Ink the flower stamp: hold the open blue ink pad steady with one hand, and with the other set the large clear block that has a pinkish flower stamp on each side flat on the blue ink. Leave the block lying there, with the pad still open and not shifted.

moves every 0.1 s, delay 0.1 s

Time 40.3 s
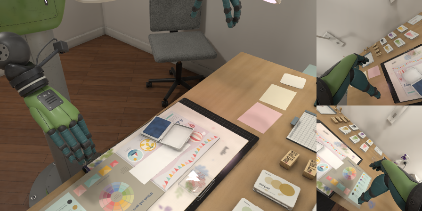C540 R453611352500600500581500442096t515488623i521606624m504606625r487607622l472604602e348572360 L539574434500600501418499557096t515512623i521394624m504394625r487393622l472396602e522556527

hold
Rt505503501i501504499m500501500
Rt529521502i504514494m500511498r499504499
Rt553554491i508529482m501529491r497517493l495505497
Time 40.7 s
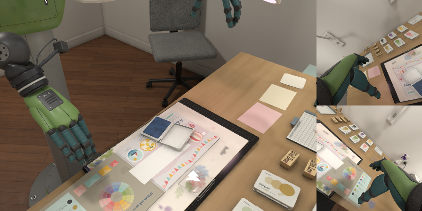C540 R453611352500600500581500442096t516488623i521606624m504606625r487607622l472604602e348572360 L539574434500600501418499557096t515512623i521394624m504394625r487393622l472396602e522556527

Rt550583470i511535473m501539483r493529484l488512491
Rt529575464i509526478m502535478r492531479l486517483
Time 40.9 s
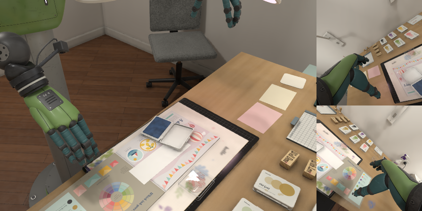C540 R453611352500600500581500442096t544507625i525618619m504619623r486612620l471605602e348572360 L539574434500600501418499557096t515512623i521394624m504394625r487393622l472396602e522556527

Rt503549473m501521482r493521482l486514484
Rt495522486i502507491m501511488r496513487l489508488
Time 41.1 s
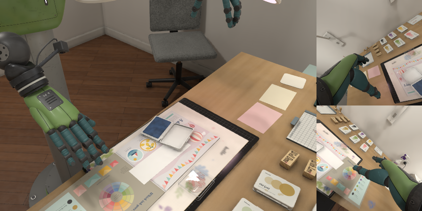C540 R453611352500600500581500442064t576564601i532639602m505646610r481634607l462615594e348572360 L539574434500600501418499557096t515512623i521394624m504394625r487393622l472396602e522556527

Rt494510495r498507492l493505492
Rt496505497i501502497
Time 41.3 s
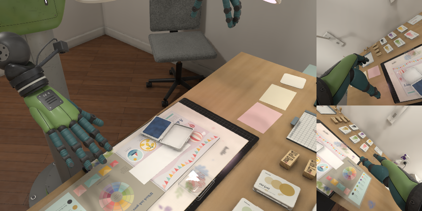C540 R453611352500600500581500442052t572583590i534644596m506655600r478644598l455621587e348572360 L539574434500600501418499557096t515512623i521394624m504394625r487393622l472396602e522556527

R500503505 L499505495
R501507513t499501499 L499513488
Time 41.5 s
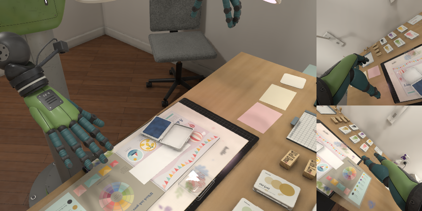C540 R453611352500600500581500442050t570587587i534646593m506657598r477647594l452622584e348572360 L539574434500600501418499557096t515512623i521394624m504394625r487393622l472396602e522556527

R502513523500499501500 L498522479500501500500
R503517532501498501500 L496531471
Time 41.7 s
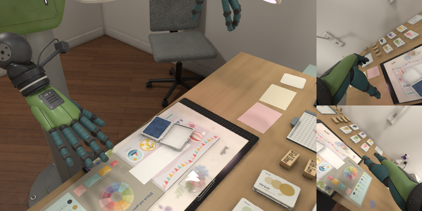C540 R453613354500600500581500442049t568588587i534646593m506657598r477647595l451623583e348573360 L539576431500600501418499557096t515512623i521394624m504394625r487393622l472396602e522556526

R503519536 L495535466499502500500
R503519536500499500500 L495535465499502500500
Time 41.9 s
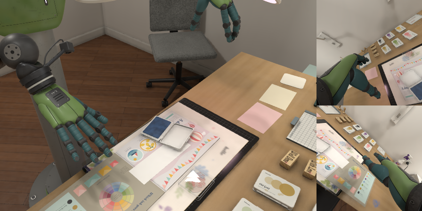C540 R454616361500600500582500443049t569588587i534646593m506657598r477647595l451623583e349576361 L538583425500600501419499558096t515512623i521394624m504394625r487393622l472396602e523563520

R503519536500498501500 L496535466500502500500
R503520536e510512507 L496536466500502500500
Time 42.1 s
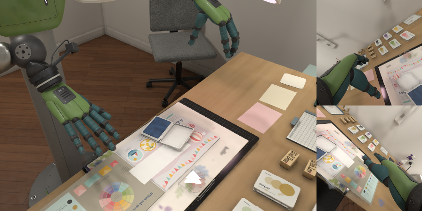C540 R455620369500600500582500443049t569588587i534646593m506657598r477647595l451623583e351580363 L537591417499600501420499560096t515512623i521394624m504394625r487393622l472396602e522571513

R503520536501499501500 L496535466
R503519536 L495535466499501499500
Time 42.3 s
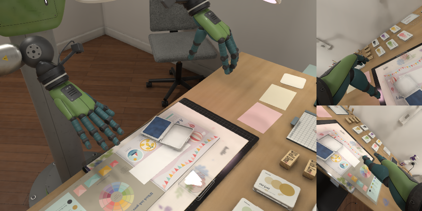C540 R455625377499600500583501444049t569588587i534646593m506657598r477647595l451623583e353582365 L536599410499600501421499561096t515512623i521394624m504394625r487393622l472396602e521577506

R503519535501499501500 L495535466499502499500
R503520536501498501500 L495536465499502500500
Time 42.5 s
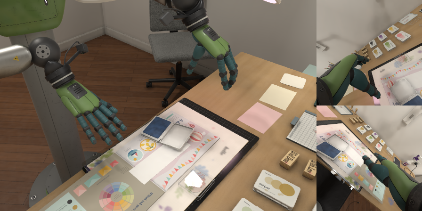C540 R456629385498600501583502445049t569588587i534646593m506657598r477647595l451623583e355586367 L535606402500600501421499561096t515512623i521394624m504394625r487393622l472396602e519583500

R503519536 L496535466499502500500
R503519536500499500500e513514513 L496536465
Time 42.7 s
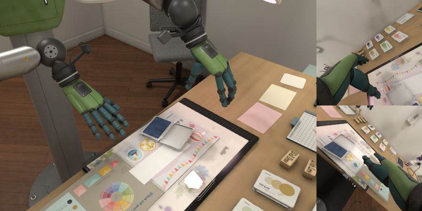C540 R456632390497600501584503446049t569588587i535646593m506657598r477647595l451623583e358589370 L534612396500600501422499563096t515512623i521394624m504394625r487393622l472396602e517587493

R504520535500498500500 L496535466500501500500
R504522535501498501500 L496535466499502500500
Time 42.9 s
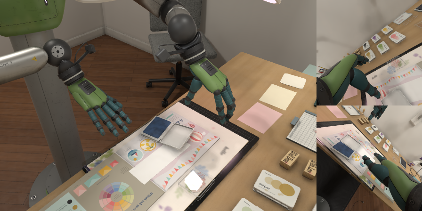C540 R457638400497600501584503447049t569588587i534646593m506657598r477647595l451623583e361593373 L533622387500600500423499564096t515512623i521394624m504394625r487393622l472396602e514591487

R505524533 L496536466
R506526530501499500500 L496535467
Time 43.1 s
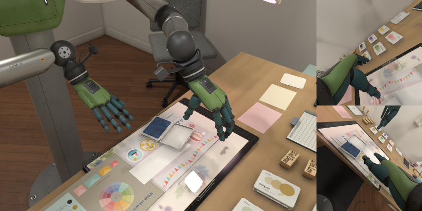C540 R458643408496600502585504448049t569588587i535646593m506657598r477647595l451623583e364596376 L531630379499600501424499565096t515512623i521394624m504394625r487393622l472396602e511594480

R507527523 L496532469
R508526515500499501500e510509513 L497529474500501499500
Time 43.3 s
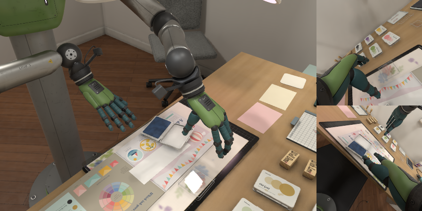C540 R459648415496600503586505449049t569588587i535646593m506657598r477647595l451623583e366600381 L530638372499600500424499566096t515512623i521394624m504394625r487393622l472396602e507597474

R508522507e509504508 L498523480
R507517501 L499517485499500500500
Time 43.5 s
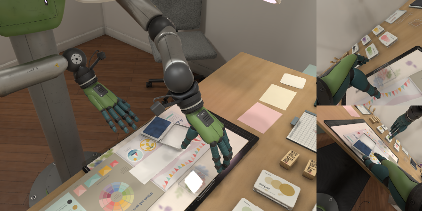C540 R461654418495600503586505449049t569587587i535646593m506657598r477647595l451623583e369602384 L530644366500600501425499566096t515512623i521394624m504394625r487393622l472396602e504598468

R504509498 L499510491
R502504498
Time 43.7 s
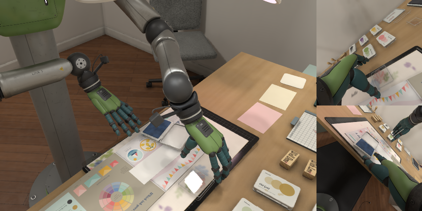C540 R463658419495600503586506449049t569587587i535646593m506657598r477647595l451623583e370603385 L529648362500600500425500566096t515512623i521394624m504394625r487393622l472396602e502599465

hold
hold
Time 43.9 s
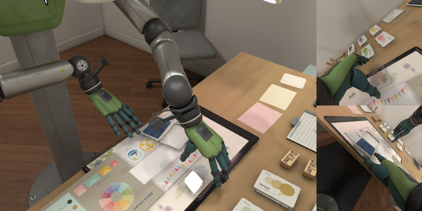C540 R463659418495600502586506449049t569587587i535646593m506657598r477647595l451623583e370603385 L529649361500600500425500566096t515512623i521394624m504394625r487393622l472396602e501599464

L501501500m500501500r500501500
R501502498 L500507501t500496501i500505501m500505500r500505500l500503502
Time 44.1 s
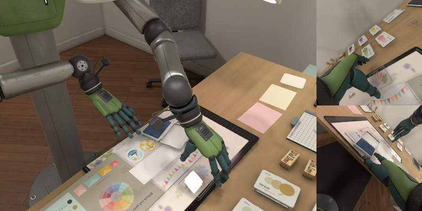C540 R463659418495600503586505449049t569587587i535646593m506657598r477647595l451623583e370603385 L529649362500600500425500566096t515512623i521394624m504394625r487393622l472396602e501599464

R503505496 L498513502
R504508495500501500500 L497519503500501500500t500496501i500505501m500505500r500505500l500503502e498503502
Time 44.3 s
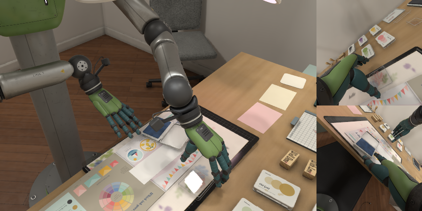C540 R463659418495600502586505449049t569587587i535646593m506657598r477647595l451623583e370603385 L529650362500600500425500566096t515511623i521396625m504395625r487395622l472396603e501599464

R504510494 L498521502t500495501m500501500l500502501
R503509496 L499519501t500491502i500504501m500501500
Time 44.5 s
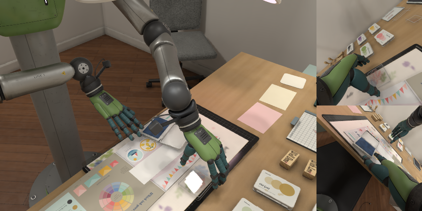C540 R464661417495600503586505449049t569587587i535646593m506657598r477647595l451623583e370604386 L528654362500600500426500567094t515508624i521400625m504399625r488398622l472399604e500600464

R502507498 L499515500t500499500i500501500m500501500
R501506499 L500511500i500499500
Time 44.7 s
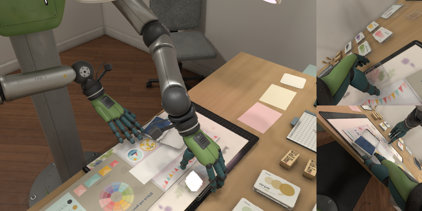C540 R465663416495600503586506449049t569587587i535646593m506657598r477647595l451623583e370604386 L528659362500600500426500567090t515504625i521401626m504399625r488400622l472400605e499601464

R500505500 L500507500t500502499i500500499m500503500r500503500l500499500
R499504501 L500503500t500497500i500504500m500505500r500505500l500501500
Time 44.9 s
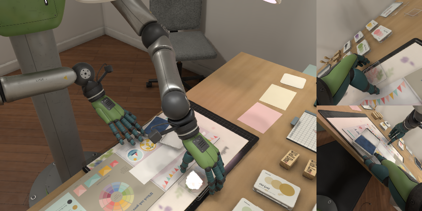C540 R465664415495600503586506449049t569587587i535646593m506657598r477647595l451623583e370604387 L528661363500600500426500567089t515504625i521401626m504400625r488400622l472400605e498602464

R499504501 Lt500495500i500504500m500505500r500505500l500502501
R499504500 Li500505500m500505500r500505500l500505502
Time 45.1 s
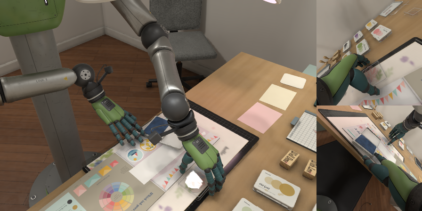C540 R465665416495600503586505449049t569587587i535646593m506657598r477647595l451623583e370605387 L528662363500600500426500567087t515504625i521403625m504402625r488402622l472400605e498602464

R499504500 Lt500497500i500504500m500505500r500505500l500505502
R499504500 Lt500496500i500504500m500505500r500505500l500505502
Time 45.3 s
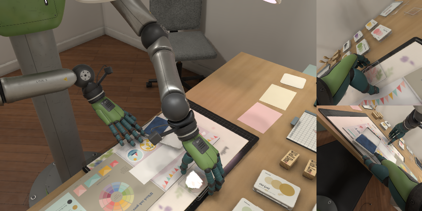C540 R465666416496600502586505449049t569587587i535647592m506657598r477647595l451623583e370605387 L528662363500600500426500567080t515501625i521405626m504405625r488405622l472404607e498602464

R499503500 Li500504500m500505500r500505500l500506501
R499503500i499498503 Lt500496500i500504500m500505500r500505500l500505500
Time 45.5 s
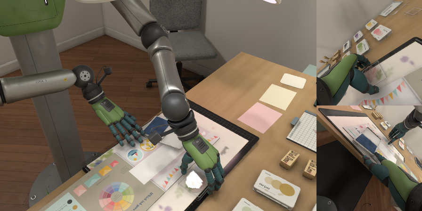C540 R465666416496600502586504449050t569587587i535648591m506657598r477647595l451623583e370605388 L528662363500600500426500567076t515499625i521408626m504409625r488409622l473410609e498602464

Ri499497504 Lt500496500i500504500m500505500r500505500
Ri499497505 Lt500501500i500504500m499500500r500501500
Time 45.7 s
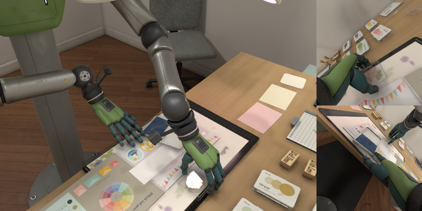C540 R465666416497600502586504449050t569587587i535648590m506657598r477647595l451623583e369605388 L528662363500600500426500567072t515497625i521411626m504411625r488411622l473414610e498602464

Lt499495500i500502500m500501500
Ri500496506 Lt500485500i500505500m500503500r500501500
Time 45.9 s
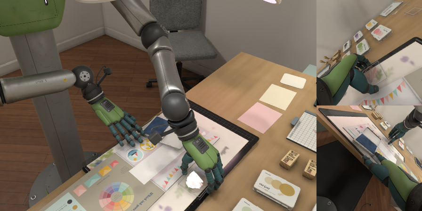C540 R465666416497600502586504449050t569587587i534648590m506657598r477647595l451623583e369605388 L528662363500600500426500567071t516498625i521412625m504412625r488413622l473415609e498602464

Lt500476499i500510500m500506499r500503500
Ri500495506 Lt501476499i500511500
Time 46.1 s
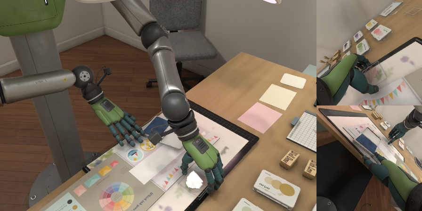C540 R465666416497600502586504449050t569587587i534648591m506657598r477647595l451623583e369605388 L528662363500600500426500567069t515496625i521412625m504412625r488412622l473415609e498602464

Ri500495506 Lt501476498i500513500m500508499r500504500l500501500
hold
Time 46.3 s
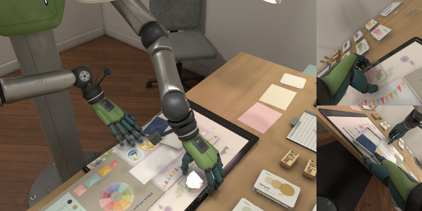C540 R465666416497600502586504448050t569587587i534647591m506657598r477647595l451623583e369605388 L528662363500600500426500567068t516495625i521412625m504412625r487412622l473415609e498602464

Ri499495507
Lt500476498
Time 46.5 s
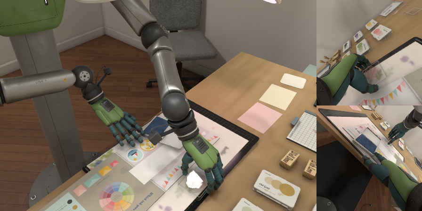C540 R465666416497600502586504448049t569587587i535647591m506657598r477647595l451623583e369605388 L528662363500600500426500567068t516495625i521412626m504412625r487412622l473416609e498602464

L500499500
Ri499494507 L499493502
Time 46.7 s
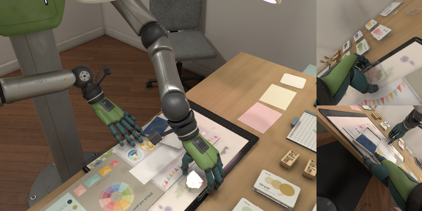C540 R465666416497600502586503448049t569587587i534647592m506657598r477647595l451623583e369605388 L528662363500600500426500567068t516495625i521412626m504412625r487412622l473416609e498602464

Ri500495507 L498486505
Ri500494507 L496478508500499500500
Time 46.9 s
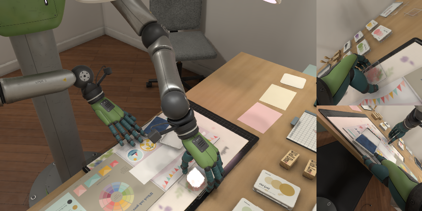C540 R465666416497600502586503449049t569587587i534647592m506657598r477647595l451623583e369605388 L528660363500600500426500567068t516495625i521412626m504412625r487412622l473416609e499602465

L493472513
L488474524501498500500
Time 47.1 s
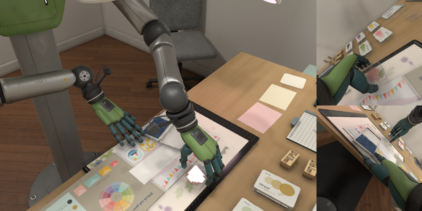C540 R465666416497600502586503448049t569587587i534647592m506657598r477647595l451623583e369605388 L527655365500600499425500566068t516495625i521412626m504412625r487412622l473416609e500602467

L483481535501497500500e511501533
L480490540500496501500
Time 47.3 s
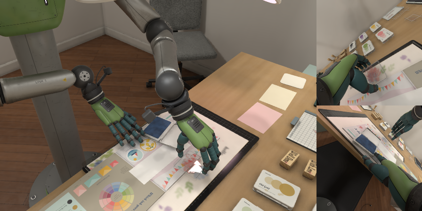C540 R465666416497600502586503448049t569587587i534646592m506657598r477647595l451623583e369605388 L524649371500600500424500565068t516495625i521412626m504412625r487412622l473416609e502602472

L479497544500496501500
L479501544501496500500
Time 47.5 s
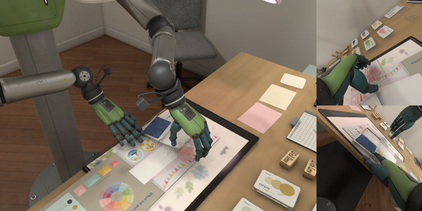C540 R465666416497600502586503448049t569587587i535646592m506657598r477647595l451623583e369605388 L519647380500600499422501562068t516495625i521412626m504412625r487412622l473416609e504602481

Ri499494508 L480501543501495500500
L479501544501495501500e502499537
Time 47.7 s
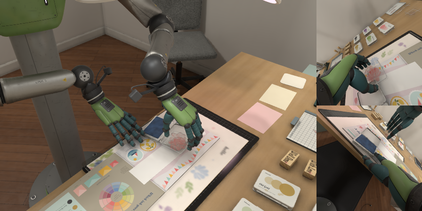C540 R465666416497600502586503448049t569587587i535646592m506657598r477647595l451623583e369605388 L515648390501600500420501560068t516495625i521412626m504412625r487412622l473416609e504603489

L478501545500495501500e502496537
L479503544500496500500
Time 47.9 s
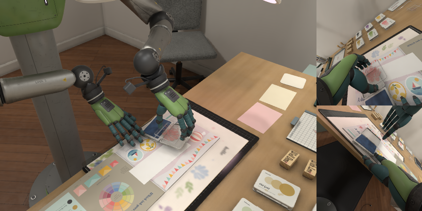C540 R465666416497600502586503448049t569587587i534646593m506657598r477647595l451623583e369605388 L510647400500600500418500557068t516495625i521412626m504412625r487412622l473416609e504603497

L480506542501496501500
Ri499494506 L485511532501497501500
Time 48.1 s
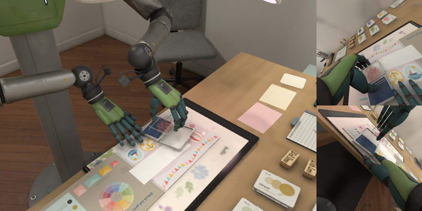C540 R465666416498600502586503448049t569587587i534646593m506657598r477647595l451623583e369605388 L506648409501600499416501554068t516495625i521412626m504412625r487412622l473416609e504602506

L489515522
L494515513
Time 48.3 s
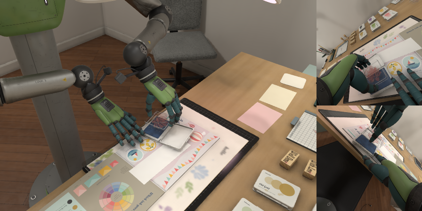C540 R465666416498600502586503448049t569587587i534646593m506657598r477647595l451623583e369605388 L503651415500600499415500552068t516495625i521412626m504412625r487412622l473416609e504602512

L497511507
Ri499493508 L499506503
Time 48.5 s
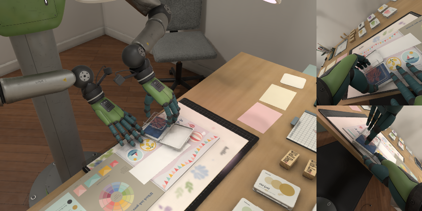C540 R465666416497600502586503448049t569587587i534646592m506657598r477647595l451623583e369605388 L502654418500600500415500552068t516495625i521412626m504412625r487412622l473416609e503602515

Ri500494508 L499502501
hold
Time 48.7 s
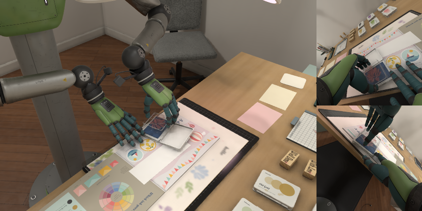C540 R465666416497600502586503448049t569587587i534646592m506657598r477647595l451623583e369605388 L502655418500600500415500552068t516495625i521412626m504412625r487412622l473416609e502602515

Ri500493509
L500500500
L500502500
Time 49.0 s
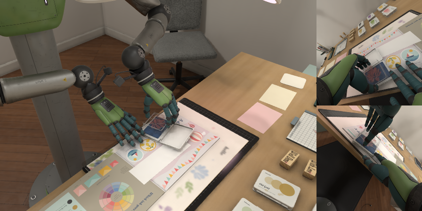C540 R465666416497600502586503448049t569587587i534646593m506657598r477647595l451623583e369605388 L501655418500600500415500552068t516495625i521412626m504412625r487412622l473416609e502602515

R498503500501500502500 L500504500t499476498r501504500
L501505500
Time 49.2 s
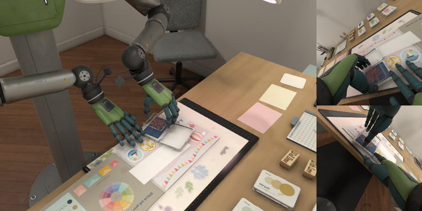C540 R465666416497600502586503448049t569587587i535646593m506657598r477647595l451623583e369605388 L501655419500600500415500552068t516495625i521412626m504412625r487412622l473416609e502602515

Ri499494508 L501505501
L500505501
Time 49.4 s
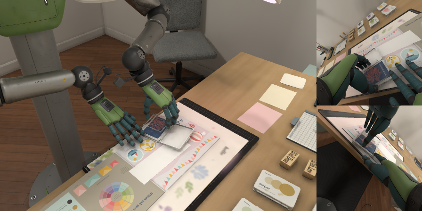C540 R465666416498600502586503448049t569587587i535646593m506657598r477647595l451623583e369606388 L501657419500600500415500552068t515495625i521412626m504412625r488412622l473416609e502602516

L500504500
Ri499494507
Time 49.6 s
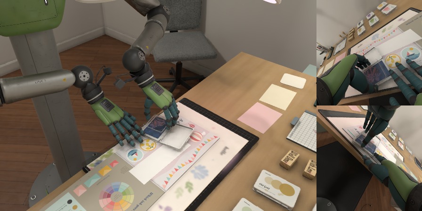C540 R465666416498600502586503448049t569587587i535646593m506657598r477647595l451623583e369606388 L502658419500600500415500552068t515495625i521412626m504412625r488412622l473416609e501603516

hold
hold
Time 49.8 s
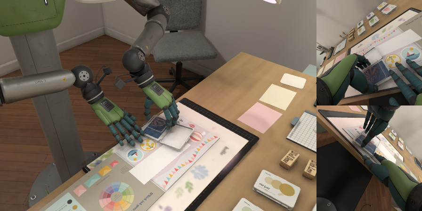C540 R465666416498600502586503448049t569587587i534646594m506657598r477647595l451623583e369606388 L502658419500600500415500552068t515495625i521412626m504412625r488412622l473416609e501603516

L500500500500500500500
hold
hold
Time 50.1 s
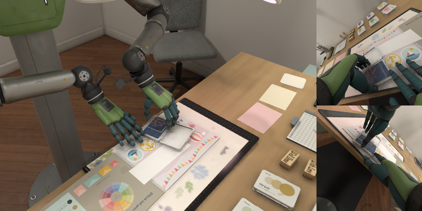C540 R465666416498600502586503448049t569587587i534646593m506657598r477647595l451623583e369606388 L502657419500600500415501552068t515495625i521412626m504412625r488412622l473416609e501603516

hold
L500500500
hold
Ri498494507
hold
Lt500483500i500509500m500506500r500503500
Ri499495507 Lt500495500i500503500m500502500r500501500
Lt500501500i500499500m500499500r500499500l500499500
Lt500501500i500498500m500498500r500498500l500498500
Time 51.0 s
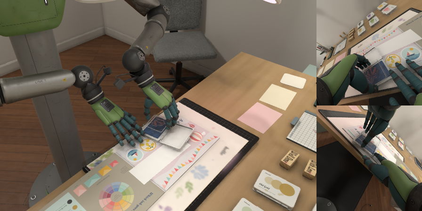C540 R465666416498600502586503448049t569587587i534646593m506657598r477647595l451623583e369606388 L502657419500600500415501552069t515496625i521412626m504412625r488412622l473416609e501603516

Lt500501500i500498500m500498500r500498500l500497500
Ri499495506 Lt500502500i500498500m500497500r500497500l500497500
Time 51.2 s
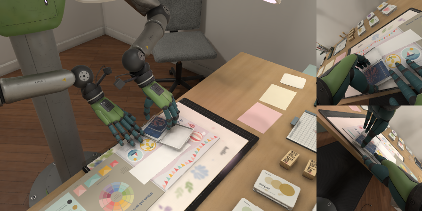C540 R465666416498600502586503448049t569587587i534646594m506657598r477647595l451623583e369606388 L502657419500600500415500552072t515498624i521410626m504410625r488411622l473414609e501603516

Lt500506500i500494500m500493500r500492500l500494499
Ri499496505 Lt500508500i500491500m500491500r500490500l500488496
Ri500498503
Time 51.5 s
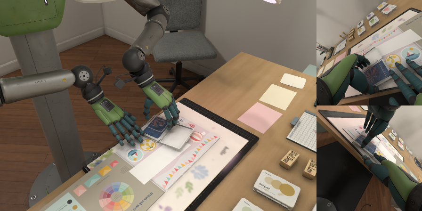C540 R465666416498600502586503448048t569587587i534645594m506657598r477647595l451623583e369606388 L502657419500600500415500552077t515500625i521408626m504408625r488408622l473411609e501603516

Ri500498502 Ll500493497
L500499500i500499500
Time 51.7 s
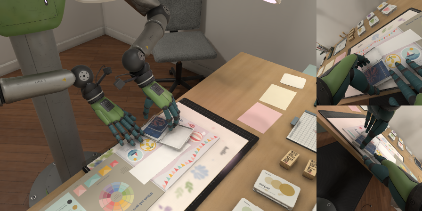C540 R465666416498600502586503448048t569587587i534645595m506657598r477647595l451623583e369606387 L502657419500600500415500552089t515505624i521401626m504402625r488401622l473402606e501603516

Ri499496504 L500496500
R499503500i499496503 L500491500t500503500i500497500m500496500r500496500l500497499
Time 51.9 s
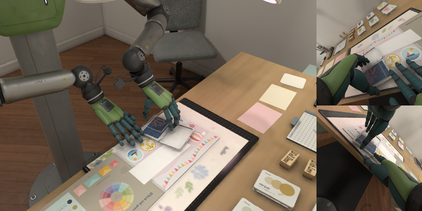C540 R465666416498600502586503448049t569587587i534646594m506657598r477647595l451623583e369606388 L502657419500600500415500552090t515506624i521401626m504401625r488400622l472400605e501603516

R500500499i500498502 L501484501t500506499i500494499m500493500r500494500l499495497
R500495499i500498500 L504477503r500494500
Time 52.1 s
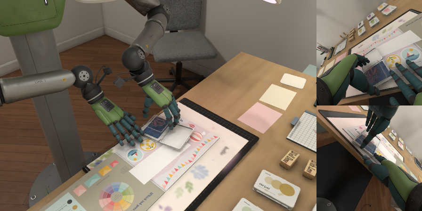C540 R465666416498600502586503448049t569587587i534646594m506657598r477647595l451623583e369606388 L501655419500600500415500552092t515506624i521399626m504400625r488399622l472399604e502602516

R501488499 L509470507
R501483499i499500500 L514467513
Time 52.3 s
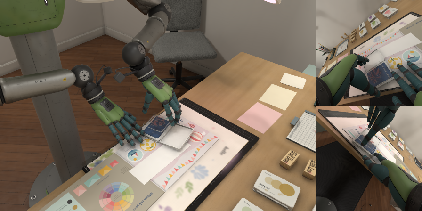C540 R465665416497600502586504448048t569587587i534644594m506657598r477647595l451623583e369605387 L502650419500600499415501552096t515511623i521396625m504395625r488395622l472398604e503600516

R499479499i500501501 L519469518t500501500
R493476498 L523473521
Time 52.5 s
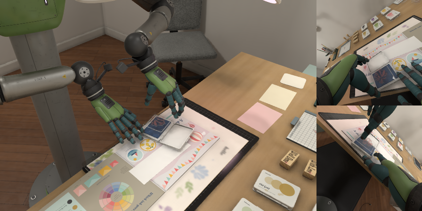C540 R465663416496600503586505448048t569587587i534644594m506657598r477647595l451623583e370604386 L504645421500600499415501552096t515511623i521396625m504394625r488393622l472398604e507596519

R483475497i501501499e490491487 L521478519
R476477497e484492485 L517482515
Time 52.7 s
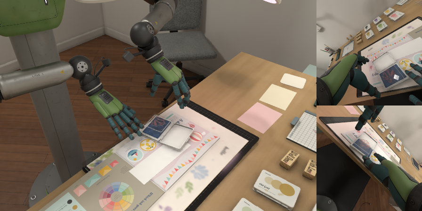C540 R464656415496600503586505448049t569587587i534645594m506657598r477647595l451623583e369603385 L510637427500600499415501552096t515512623i521396625m504394625r488393622l472398604e510588524

R475482498i500501498e482494488 L513487511
R478485498 L510491509
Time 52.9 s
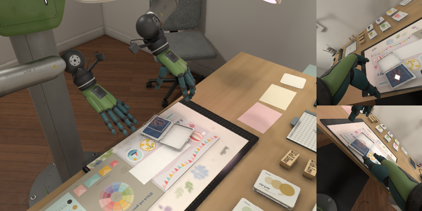C540 R460652415496600503586505448048t569587587i534645595m506657598r477647595l451623583e365601381 L513634429500600499415501552096t515512623i521396625m504394625r488393622l472398604e513581528

R483490498 L505495505
R489494499
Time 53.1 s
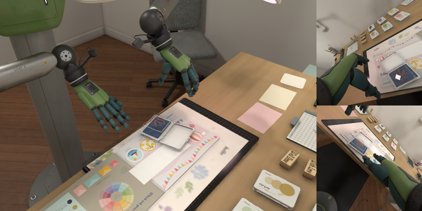C540 R455648414496600503586505448048t569587587i534644596m506657598r477647595l451623583e361600379 L516632432500600499415501552096t515512623i521396625m504394625r488393622l472398604e514576530

R494497499
hold
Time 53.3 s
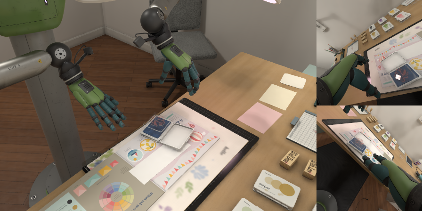C540 R451646414496600503586505448048t569587587i534644597m506657598r477647595l451623583e359600378 L517631432500600499415500552096t515512623i521396625m504394625r488393622l472398604e515575530

R500500500
hold
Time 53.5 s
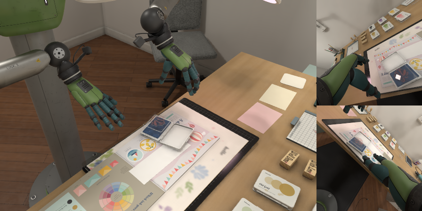C540 R450646414496600503586505448048t569587587i534644597m506657598r477647595l451623583e359600378 L517631432500600499415500552096t515512623i521396625m504394625r488393622l472398604e515575530

hold
hold
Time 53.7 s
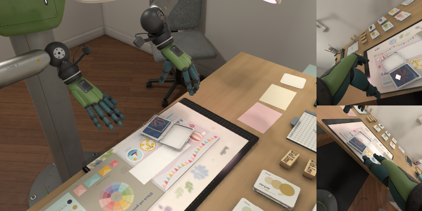C540 R450646414496600503586505448048t569587587i534644597m506657598r477647595l451623583e359600378 L517631432500600499415500552096t515512623i521396625m504394625r488393622l472398604e515575530

hold
hold
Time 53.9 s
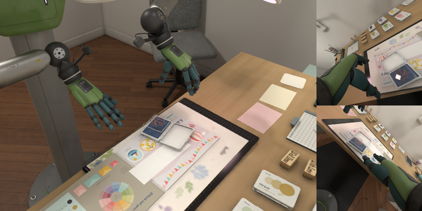C540 R450646414496600503586505448048t569587587i534644597m506657598r477647595l451623583e359600378 L517631432500600499415500552096t515512623i521396625m504394625r488393622l472398604e515575530

hold
hold
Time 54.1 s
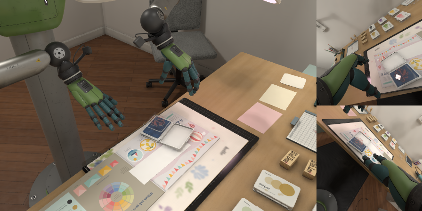C540 R451646414496600503586505448048t569587587i534644597m506657598r477647595l451623583e359600378 L517631432500600499415500552096t515512623i521396625m504394625r488393622l472398604e515575530

done
